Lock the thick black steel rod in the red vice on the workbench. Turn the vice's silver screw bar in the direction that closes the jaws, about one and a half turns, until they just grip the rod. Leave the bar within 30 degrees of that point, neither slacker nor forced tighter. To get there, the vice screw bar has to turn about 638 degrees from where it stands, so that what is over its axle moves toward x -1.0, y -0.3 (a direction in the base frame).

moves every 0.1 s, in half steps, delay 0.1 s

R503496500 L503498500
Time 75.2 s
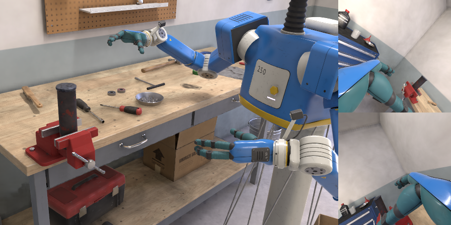C524 R466589587496522403404472497096t515488623i521606624m504606625e555627667 L535606446440515579579497561096t515512623i521394624m504394625e640648461

Lt507496501i500497499m500499500
Lt537474501i501491496m500491499
R503498500 Lt557443487i503475486m500478495
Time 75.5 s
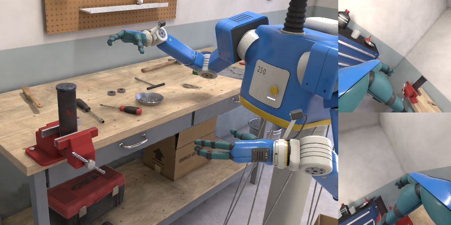C524 R466588587496522403404472497096t515488623i521606624m504606625e555627667 L535606446440515579579497561096t517511623i521394624m504394625e640648461

Lt548419466i505470479m500462483
Lt509414454i504473478m500465480
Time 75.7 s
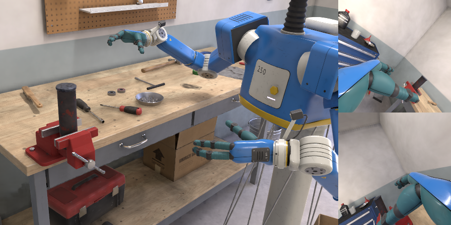C524 R466588587496522403404472497096t515488623i521606624m504606625e555627667 L535606446440515579579497561088t554487623i522384620m504383624e640648461

Lt485440464m500479484
Li501495495m500492492
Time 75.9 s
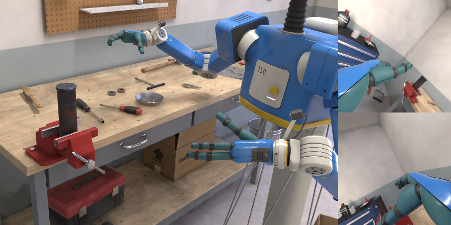C524 R466589587496522403404472497096t515488623i521606624m504606625e555627667 L535606446440515579579497561053t580428593i525365607m504355611e640648461

Lt488491496i501497497m500500499
Lt496503506i502506506m500529517
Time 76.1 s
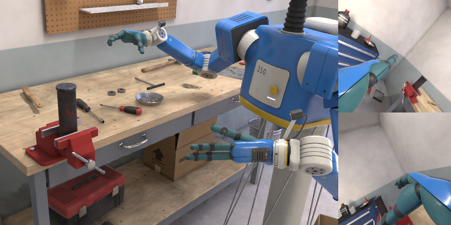C524 R466589587496522403404472497096t515488623i521606624m504606625e555627667 L535606446440515579579497561031t563401577i526361602m504349606e640648461

Lt491511513i502518514m501583513
Lt483517516i502525517m501605471
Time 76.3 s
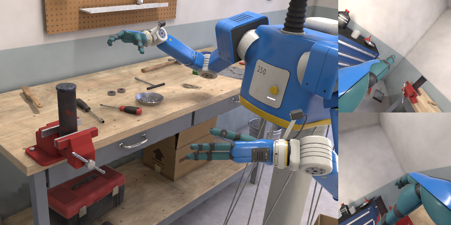C524 R466589587496522403404472497096t515488623i521606624m504606625e555627667 L535606446440515579579497561026t559400578i527361603m504356613e640648461

Lt478519514i502516510m501572442
Lt482510504i501512506
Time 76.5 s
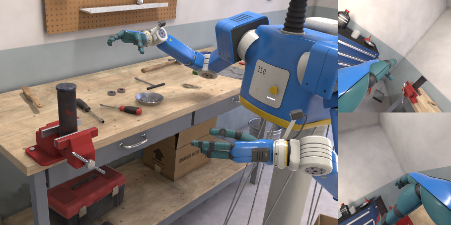C524 R466589587496522403404472497096t515488623i521606624m504606625e555627667 L535606446440515579579497561000t550410590i528378616m505436616e640648461

Lt491505500i500507503
Lt497502499m500500493
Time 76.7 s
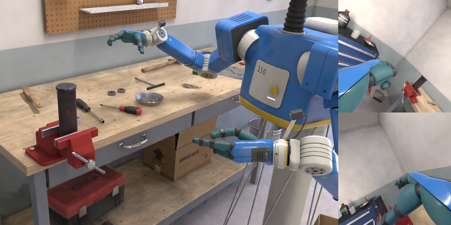C524 R466589587496522403404472497096t515488623i521606624m504606625e555627667 L535606446440515579579497561000t536419595i529385619m505461573e640648461

Lt500502501m500499495
L497500503503500500500t500502501
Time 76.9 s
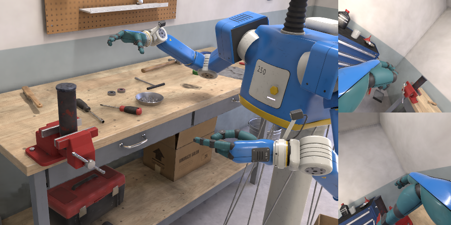C524 R466589587496522403404472497096t515488623i521606624m504606625e555627667 L535606446440515579579497561000t533420594i529390621m505461568e640648461

L487506506507500499500
L471512512514500495500
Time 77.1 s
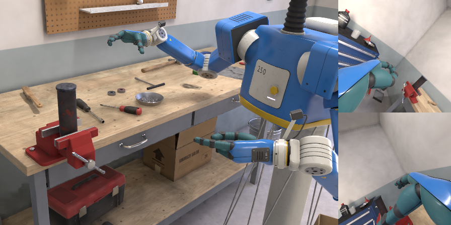C524 R466589587496522403404472497096t515488623i521606624m504606625e555627667 L535606446440515579579497561000t533421595i529390621m505460565e639648461

L459520517520500493500
L445528522526500490500
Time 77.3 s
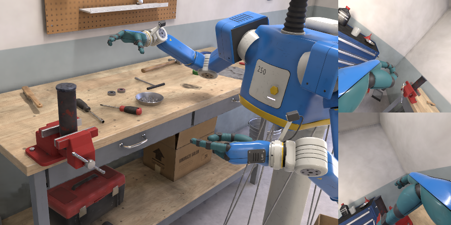C524 R466588587496522403404472497096t515488623i521606624m504606625e555627667 L533607447441512580579493560000t533422595i529390621m505460564e638648462

L432534526532500488500
L422538529535498488500
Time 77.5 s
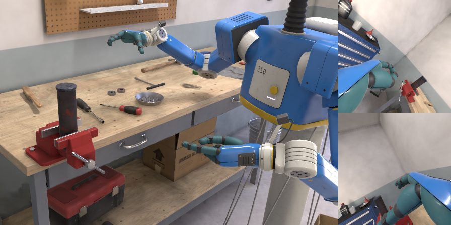C524 R466589587496522403404472497096t515488623i521606624m504606625e555627667 L527610449441507580579486559000t533422595i529390621m505460564e635649463

L417540531536498487500
L417542531536498487500
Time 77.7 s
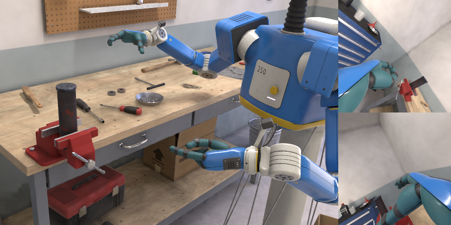C524 R466589587496522403404472497096t515488623i521606624m504606625e555627667 L520613452441500581578475557000t533422595i529390621m505460564e630650464

L417540531536500487500
L416542532538498488500
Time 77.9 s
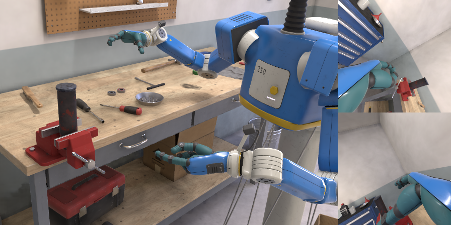C524 R466589587496522403404472497096t515488623i521606624m504606625e555627667 L511618455441493580577465554000t533422595i529390621m505460564e624651466

L415544530536498487500
L412546530536498487500
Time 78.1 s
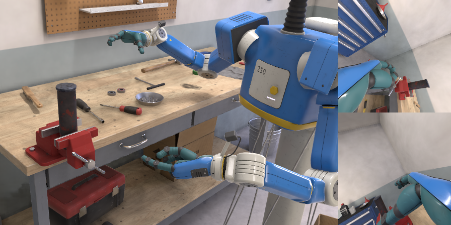C524 R466589587496522403404472497096t515488623i521606624m504606625e555627667 L503622458440485579575455548000t533422595i529390621m505460564e618652468

L409546533536500487500
L409548536536498487500e434490519
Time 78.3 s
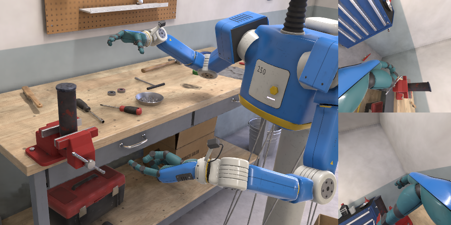C524 R466589587496522403404472497096t515488623i521606624m504606625e555627667 L494626461439478576573446542000t533422595i529390621m505460564e612652471

L409548536536498487500e439482506
L409548536535498488500e442472492
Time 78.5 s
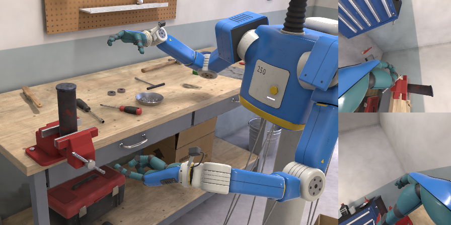C524 R466589587496522403404472497096t515488623i521606624m504606625e555627667 L484631465438471573570438535000t533422595i529390621m505460564e605651473

L410548537532498488500e439464485
L419544535528498489500e441464485
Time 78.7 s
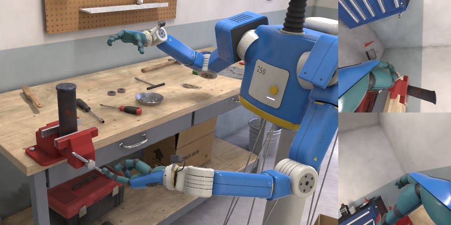C524 R466589587496522403404472497096t515488623i521606624m504606625e556627667 L475636468437465569567431527000t533422595i529390621m505460564e599648473

L431538534522498491500e444466491
L447528528516498494500e453472501
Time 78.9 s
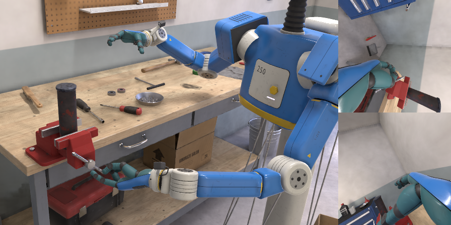C524 R466589587496522403404472497096t515488623i521606624m504606625e556627667 L466640472435461565565426520000t533422595i529390621m505460564e593645472

L463520525509498495500
L479510516506500498500
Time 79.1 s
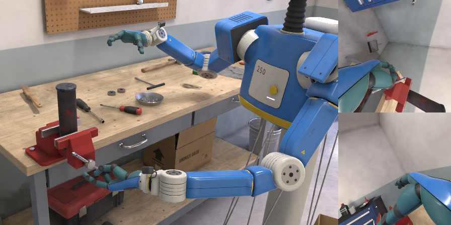C524 R466589587496522403404472497096t515488623i521606624m504606625e556627667 L460643475434458563563424515000t533422595i529390621m505460564e588642472

L493502507501500499500
hold
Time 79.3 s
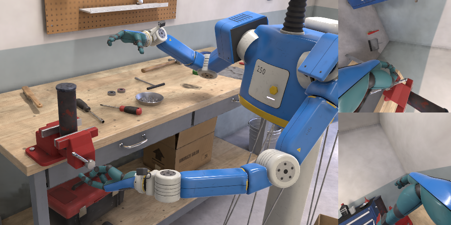C524 R466589587496522403404472497096t515488623i521606624m504606625e556627667 L457645477434458562562423514000t533422595i529390621m505460564e585641473

hold
hold
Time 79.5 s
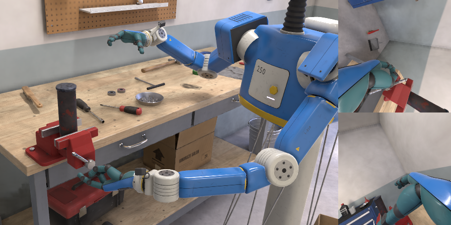C524 R466589587496522403404472497096t515488623i521606624m504606625e556627667 L457645477434458562562423514000t533422595i529390621m505460564e585641473

hold
hold
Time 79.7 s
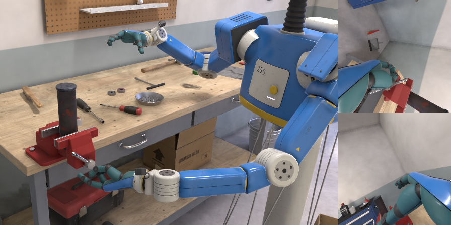C524 R466589587496522403404472497096t515488623i521606624m504606625e556627667 L457645477434458562562423514000t533422595i529390621m505460564e585641473

L506496500
L507494499
hold
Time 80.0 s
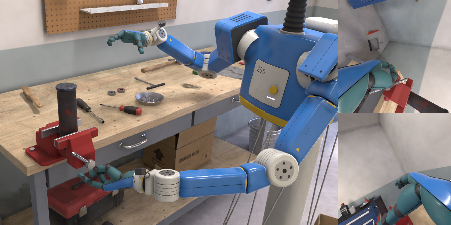C524 R466589587496522403404472497096t515488623i521606624m504606625e556627667 L457645477434458562562423514000t533422595i529390621m505460564e585641473

hold
hold
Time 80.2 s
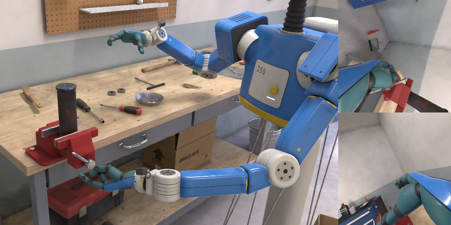C524 R466589587496522403404472497096t515488623i521606624m504606625e556627667 L457645477433458562562423514000t533422595i529390621m505460564e586641473

L496494514
L490490528
L481490536
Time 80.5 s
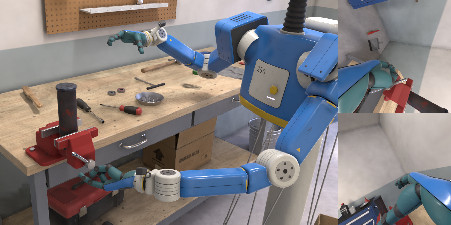C524 R466589587496522403404472497096t515488623i521606624m504606625e556627667 L457645477433458562562423514000t533422595i529390621m505460564e586641473

L474494534
L473494532
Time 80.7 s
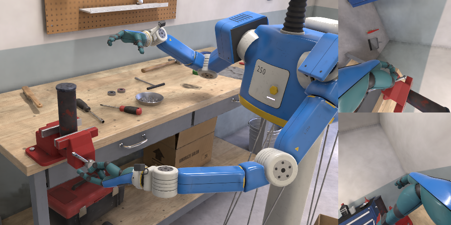C524 R466589587496522403404472497096t515488623i521606624m504606625e556627667 L455644481434458562562423514000t533422595i529390621m505460564e584641474

L474488528
L483482523
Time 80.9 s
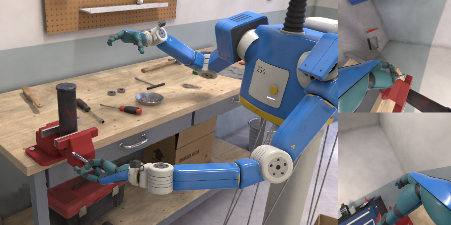C524 R466589587496522403404472497096t515488623i521606624m504606625e556627667 L452644484434458562562423514000t533422595i529390621m505460564e581639476

L493474519
L503468516
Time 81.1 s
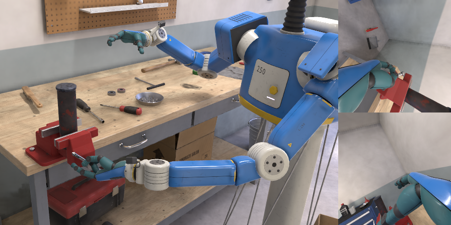C524 R466589587496522403404472497096t515488623i521606624m504606625e556627667 L450643487434458562562423514000t533422595i529390621m505460564e579638477

L513464515
L522460518e523504472
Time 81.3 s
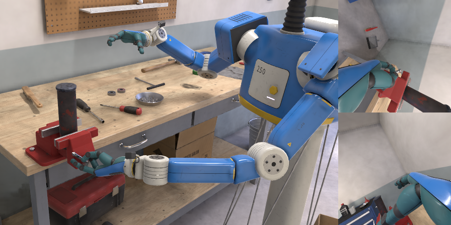C524 R466589587496522403404472497096t515488623i521606624m504606625e556627667 L449640489434458562562423514000t533422595i529390621m505460564e580638477

L531460529e530506468
L542462541e536512474
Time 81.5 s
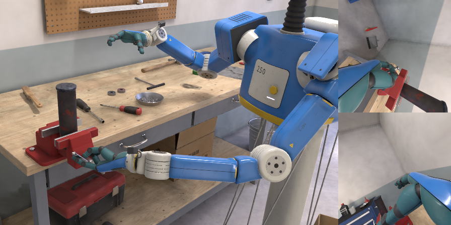C524 R466589587496522403404472497096t515488623i521606624m504606625e556627667 L451637490433458561562422514000t533422595i530386620m505460564e582639475

L551468548e539520487
L555482553i497506503e540526497
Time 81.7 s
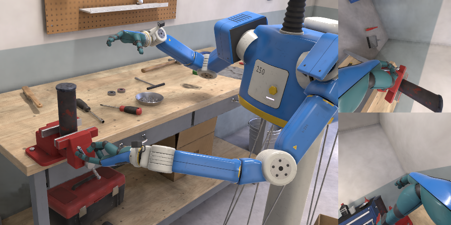C524 R465589587496522403404472497096t515488623i521606624m504606625e556627667 L454634493433458561561422514000t533422595i531385619m505460564e585640472

L553500554i497507503e541530509
L549518553i496507503e537530518
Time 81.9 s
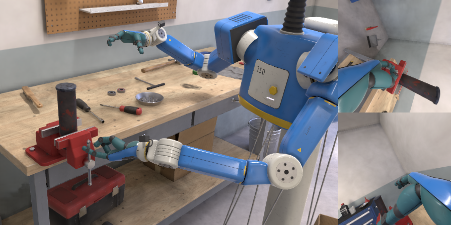C524 R466589587496522403404472497096t515488623i521606624m504606625e556627667 L459632498433458561562423515000t533422595i532385619m505460564e589642471

L542534548i495508503
L536548540i495507503
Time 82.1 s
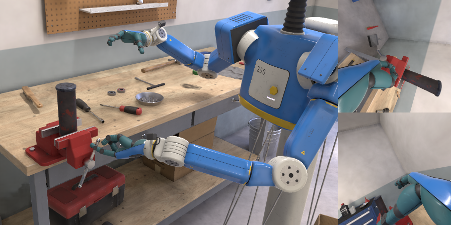C524 R466589587496522403404472497096t515488623i521606624m504606625e556627667 L463634502433458561562423515000t533422595i532388620m505460564e593645472

L525558531i495505502
L514566519i495502501
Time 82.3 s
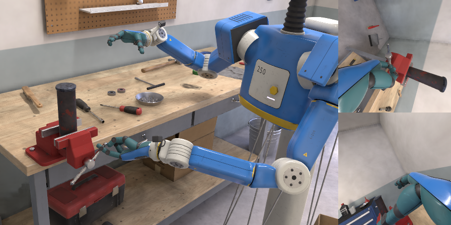C524 R466589587496522403404472497096t515488623i521606624m504606625e556627667 L466638506433458561562423515000t533422595i530393622m505460564e597648475

L504570507i496501500
L492570494i496500500e488498505
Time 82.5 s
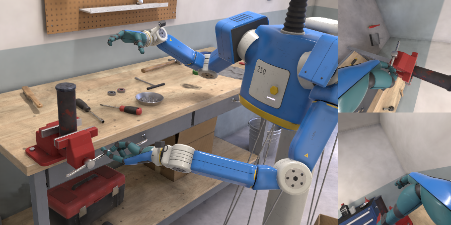C524 R466588587496522403404472497096t515488623i521606624m504606625e556627667 L468644508433458561563423515000t533422595i529397624m505460564e598649476

L480564483i497497499e478498520
L469556471e464496532
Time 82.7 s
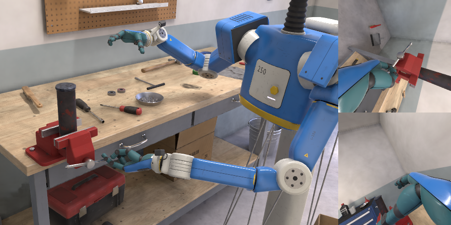C524 R466588587496522403404472497096t515488623i521606624m504606625e556627667 L468650507433458561562423515000t533422595i527400624m505460564e598649476

L461544465i499493498
L454530458i500492497
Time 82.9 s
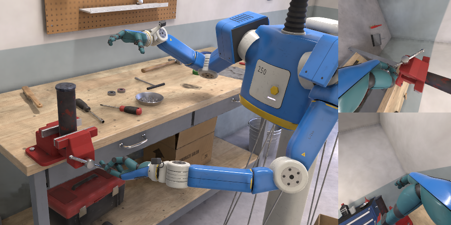C524 R467588587496522403404472497096t515488623i521606624m504606625e555627667 L465656505434458562562423514000t533422595i525401625m505460564e595649479

L450514453i501490497
L449496452i501489497
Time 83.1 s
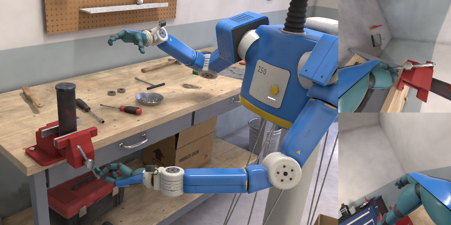C524 R467588587496522403404472497096t515488623i521606624m504606625e555627667 L461659501434458562562423514000t533422595i524400624m505460564e590648482

L451478450i504488496
L456462453i506490496
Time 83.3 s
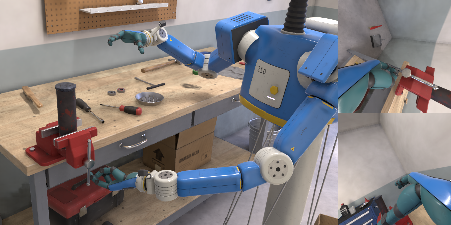C524 R466589587496522403404472497096t515488623i521606624m504606625e555627667 L456660497434458562562423513000t533422595i523396623m505460564e584644483

L466448458i507490496
L475438466i507493497
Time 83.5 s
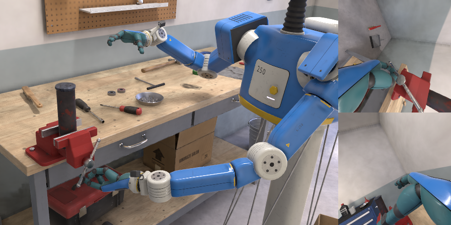C524 R466589587496522403404472497096t515488623i521606624m504606625e555627667 L452657493434458562562422513000t533422595i523390621m505460564e579640482

L484430476i507497498
L495424488i505500499
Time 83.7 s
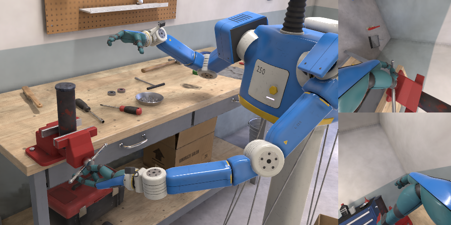C524 R466589587496522403404472497096t515488623i521606624m504606625e555627667 L449652490434458562561422513000t533422595i526383618m505460564e577637479

L508422501i506500500
L520426514i506503501e525496453
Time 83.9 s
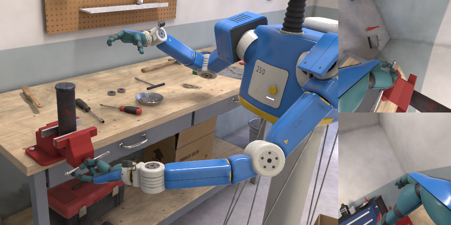C524 R466589587496522403404472497096t515488623i521606624m504606625e556627667 L447646489433458562561422513000t533422595i527380616m505460564e577636476

L531432526i505507503e531500459
L540446536i503509505
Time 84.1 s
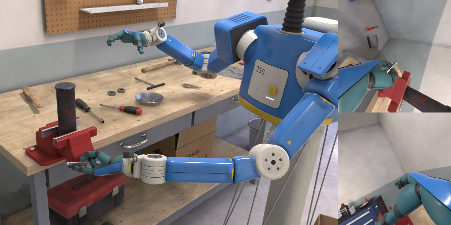C524 R466589587496522403404472497096t515488623i521606624m504606625e556627667 L449640490433458561561422513000t533422595i530377615m505460564e580636472

L548458545i500511506
L551474551i499512506
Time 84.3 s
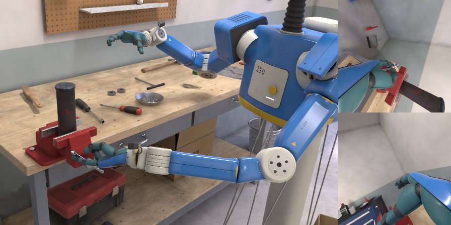C524 R466589587496522403404472497096t515488623i521606624m504606625e556627667 L452635493433458561561422514000t533422595i534378615m505460564e583636468

L553490554i498512505
L551508554i496511505
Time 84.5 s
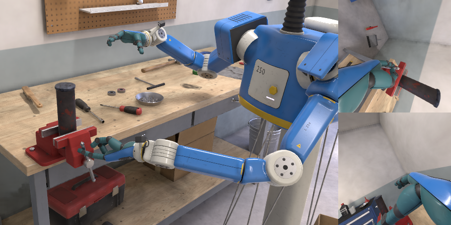C524 R466589587496522403404472497096t515488623i521606624m504606625e556627667 L456632497433458561562422514000t533422595i536381617m505460564e587637465

L548524551i494510505
L541540546i493510504
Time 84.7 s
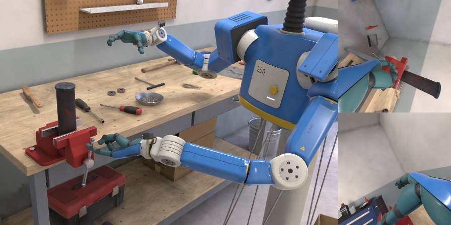C524 R466589587496522403404472497096t515488623i521606624m504606625e556627667 L461633502433458561562423515000t533422595i536386619m505460564e591640465

L532554539i492510504
L521564527
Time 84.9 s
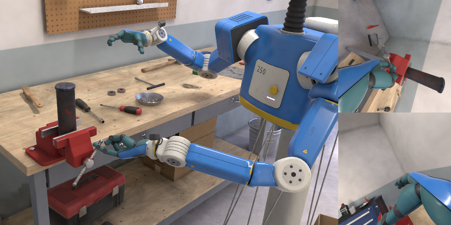C524 R466589587496522403404472497096t515488623i521606624m504606625e556627667 L465636506433458561562423515000t533422595i534392622m505460564e594643468

L512570516i494503501
L499568501i496498500e491490490
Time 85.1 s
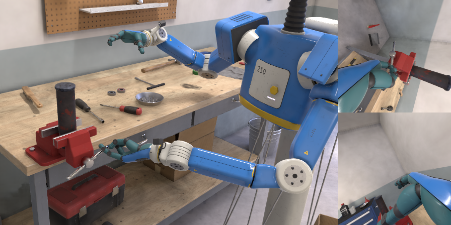C524 R466588587496522403404472497096t515488623i521606624m504606625e556627667 L467642509434457561563423515000t533422595i531399624m505460564e596645469

L491562492i496496499e489504518
L480556483i496493498e487520552
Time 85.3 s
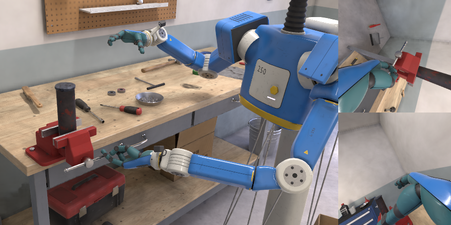C524 R466588587496522403404472497096t515488623i521606624m504606625e556627667 L467648509434457561563423514000t533422595i529401624m505460564e596644468

L472552474
L461544465i499492498
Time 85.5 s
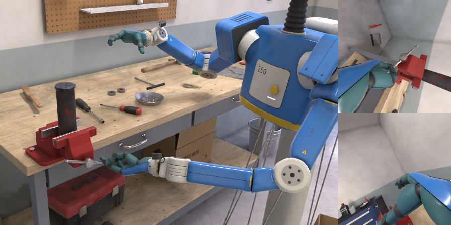C524 R467588587496522403404472497096t515488623i521606624m504606625e556627667 L465653507433458562562423514000t533422595i526401625m505460564e595646472

L454532458i500491497
L452516455i501490497
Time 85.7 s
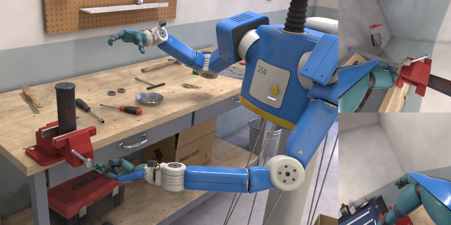C524 R467588587496522403404472497096t515488623i521606624m504606625e556627667 L462658504434458562562423514000t533422595i524400624m505460564e592647478

L453502453i501489497
L460490458i502491498
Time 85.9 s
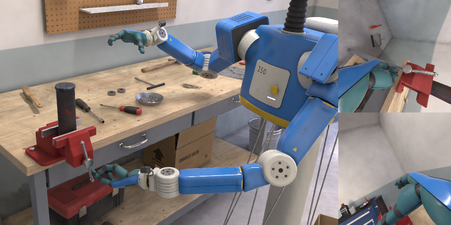C524 R466588587496522403404472497096t515488623i521606624m504606625e555627667 L458660500434458562562423514000t533422595i523398624m505460564e586645481

L468482464i503492497
L478480472i504494497
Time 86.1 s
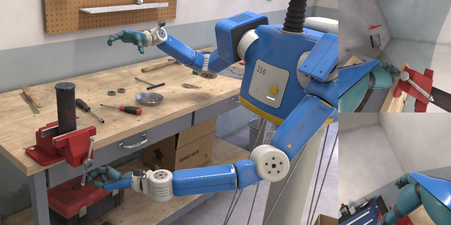C524 R466589587496522403404472497096t515488623i521606624m504606625e555627667 L453659497434458562562423513000t533422595i523391622m505460564e581642481

L486480478i505495497
L492486485i505496498
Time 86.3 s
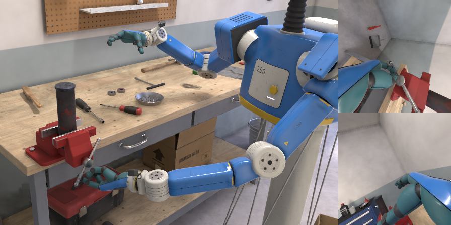C524 R466589587496522403404472497096t515488623i521606624m504606625e555627667 L451658494434458562562422513000t533422595i524388621m505460564e578639481

L498492491i505499499
Li506500500
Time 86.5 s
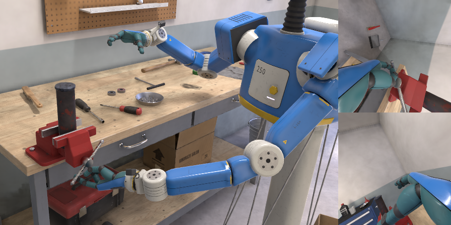C524 R466589587496522403404472497096t515488623i521606624m504606625e556627667 L449656493434458562562422513000t533422595i526386619m505460564e577638480

Li506500500
Li505500500
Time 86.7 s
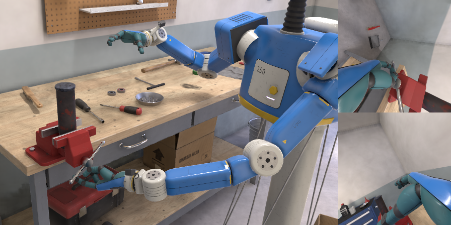C524 R466589587496522403404472497096t515488623i521606624m504606625e556627667 L449656493434458562562422513000t533422595i528385619m505460564e577638480

Li504502501
Li502503501
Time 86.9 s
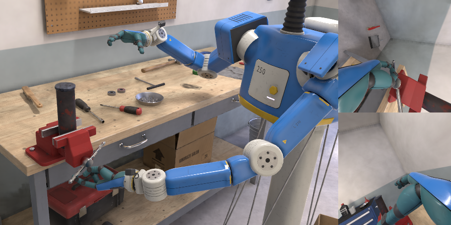C524 R466589587496522403404472497096t515488623i521606624m504606625e556627667 L449656493434458562562423513000t533422595i531385619m505460564e577638480

Li501504501
Li501504501
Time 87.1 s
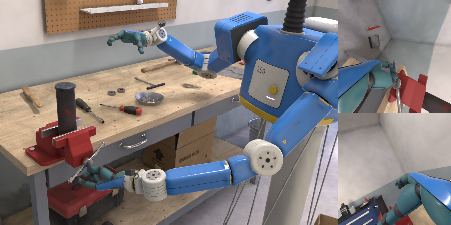C524 R466589587496522403404472497096t515488623i521606624m504606625e556627667 L449656492434458562562422513000t533422595i531386620m505460564e577638480

L506496498i500504502
L510500499
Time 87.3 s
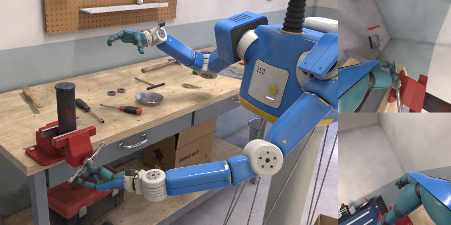C524 R466589587496522403404472497096t515488623i521606624m504606625e556627667 L449656492434458562562422513000t533422595i531388620m505460564e577638480

L517502498i499504502
L531502486
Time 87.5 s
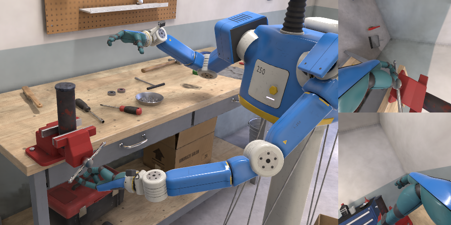C524 R466589587496522403404472497096t515488623i521606624m504606625e556627667 L450657492433458562562423514000t533422595i531390621m505460564e577638480

L543500470
L555496451i499500500
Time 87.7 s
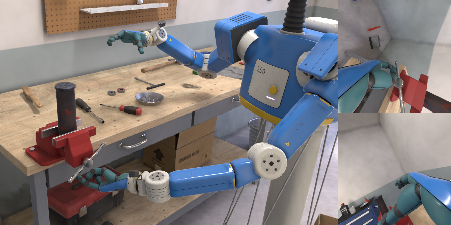C524 R466589587496522403404472497096t515488623i521606624m504606625e556627667 L453657491433458562562423514000t533422595i530392622m505460564e580639479

L561486443i499499499
L567474437e567512443
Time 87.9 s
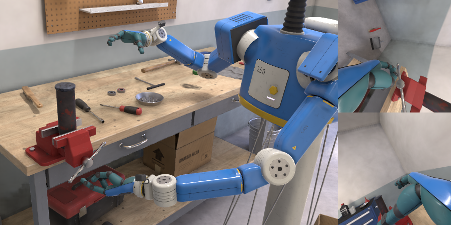C524 R466589587496522403404472497096t515488623i521606624m504606625e556627667 L458657486433458561562423514000t533422595i530392622m505460564e585642476

L566464439e566504442
L555460448e555498448
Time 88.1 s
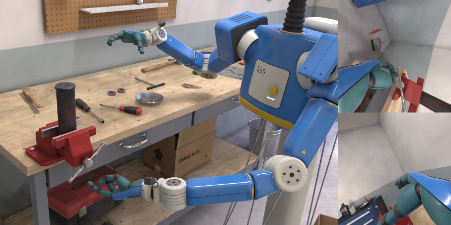C524 R466589587496522403404472497096t515488623i521606624m504606625e556627667 L464654480433458561562422514000t533422595i529391621m505460564e592643471

L543460461
L530468473
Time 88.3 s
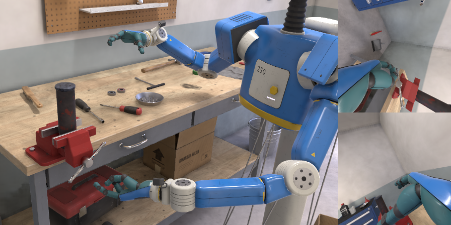C524 R466589587496522403404472497096t515488623i521606624m504606625e556627667 L469651475433458562562422514000t533422595i529391621m505460564e598643465

L518478484
hold
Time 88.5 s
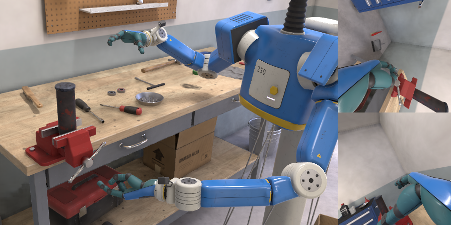C524 R466589587496522403404472497096t515488623i521606624m504606625e556628667 L472648473433458562562423514000t533422595i529391621m505460564e601643462

hold
hold
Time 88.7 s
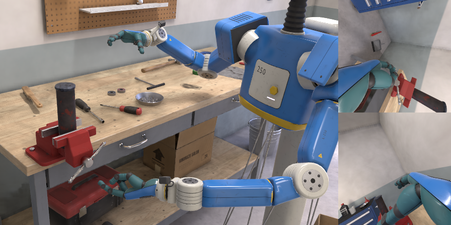C524 R466589587496522403404472497096t515488623i521606624m504606625e556628667 L472647472433458562562423514000t533422595i529391621m505460564e602643461

hold
L504496499t499508509i498500501m500501505
Lt496530525i496501502m500498527
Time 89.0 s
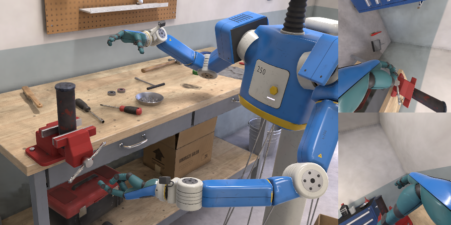C524 R466589587496522403404472497096t515488623i521606624m504606625e555628667 L472648472433458562562423514000t533422595i529391621m505460564e602643461

Lt490567530i494505503m499470553
Lt486574519i494504502m499447551
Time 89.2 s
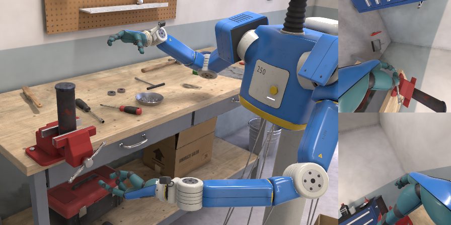C524 R466589587496522403404472497096t515488623i521606624m504606625e555628667 L472647472434458562562423514000t531440613i526391622m505461583e602643461

Lt487552505m499440529
Lt491531496m500461508
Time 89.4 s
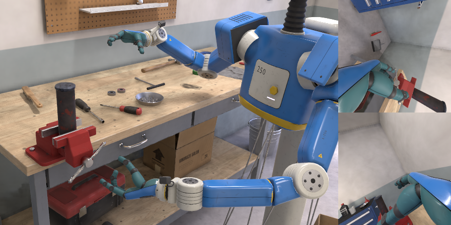C524 R466589587496522403404472497096t515488623i521606624m504606625e556628667 L472647472434458562562423514068t521491627i522394624m504423623e602643461

Lt496515496m500481500
hold
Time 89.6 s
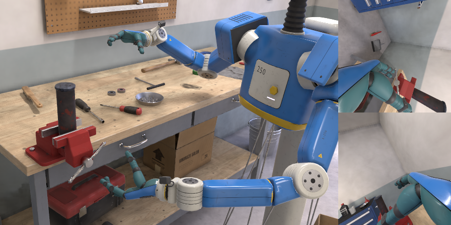C524 R466589587496522403404472497096t515488623i521606624m504606625e556628667 L472647472434458562562423514096t516507625i521394624m504398626e602643461

hold
hold
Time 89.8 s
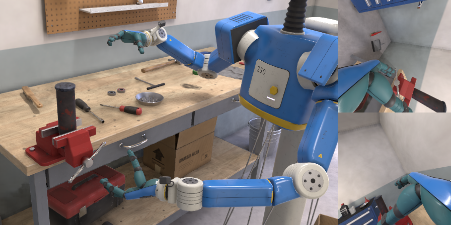C524 R466589587496522403404472497096t515488623i521606624m504606625e556627667 L472647472434458562562423514096t516512623i521394624m504394625e602643461

hold
hold
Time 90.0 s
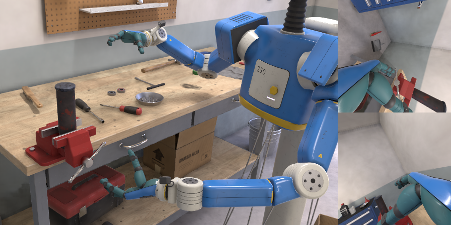C524 R466589587496522403404472497096t515488623i521606624m504606625e556627667 L472647472434458562562423514096t516512623i521394624m504394625e602643461

hold
hold
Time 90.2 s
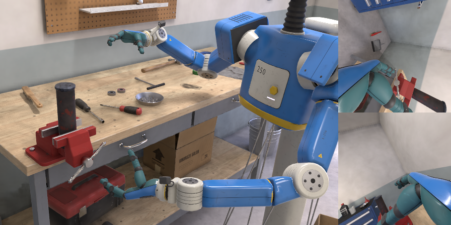C524 R466589587496522403404472497096t515488623i521606624m504606625e556627667 L472647472434458562562423514096t516512623i521394624m504394625e602643461

hold
hold
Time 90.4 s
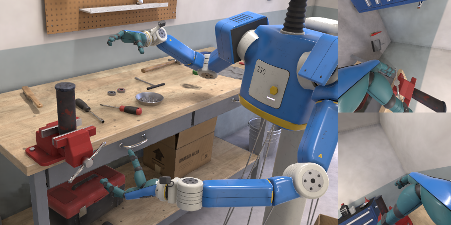C524 R466589587496522403404472497096t515488623i521606624m504606625e556627667 L472647472434458562562423514096t516512623i521394624m504394625e602643461

hold
hold
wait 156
done
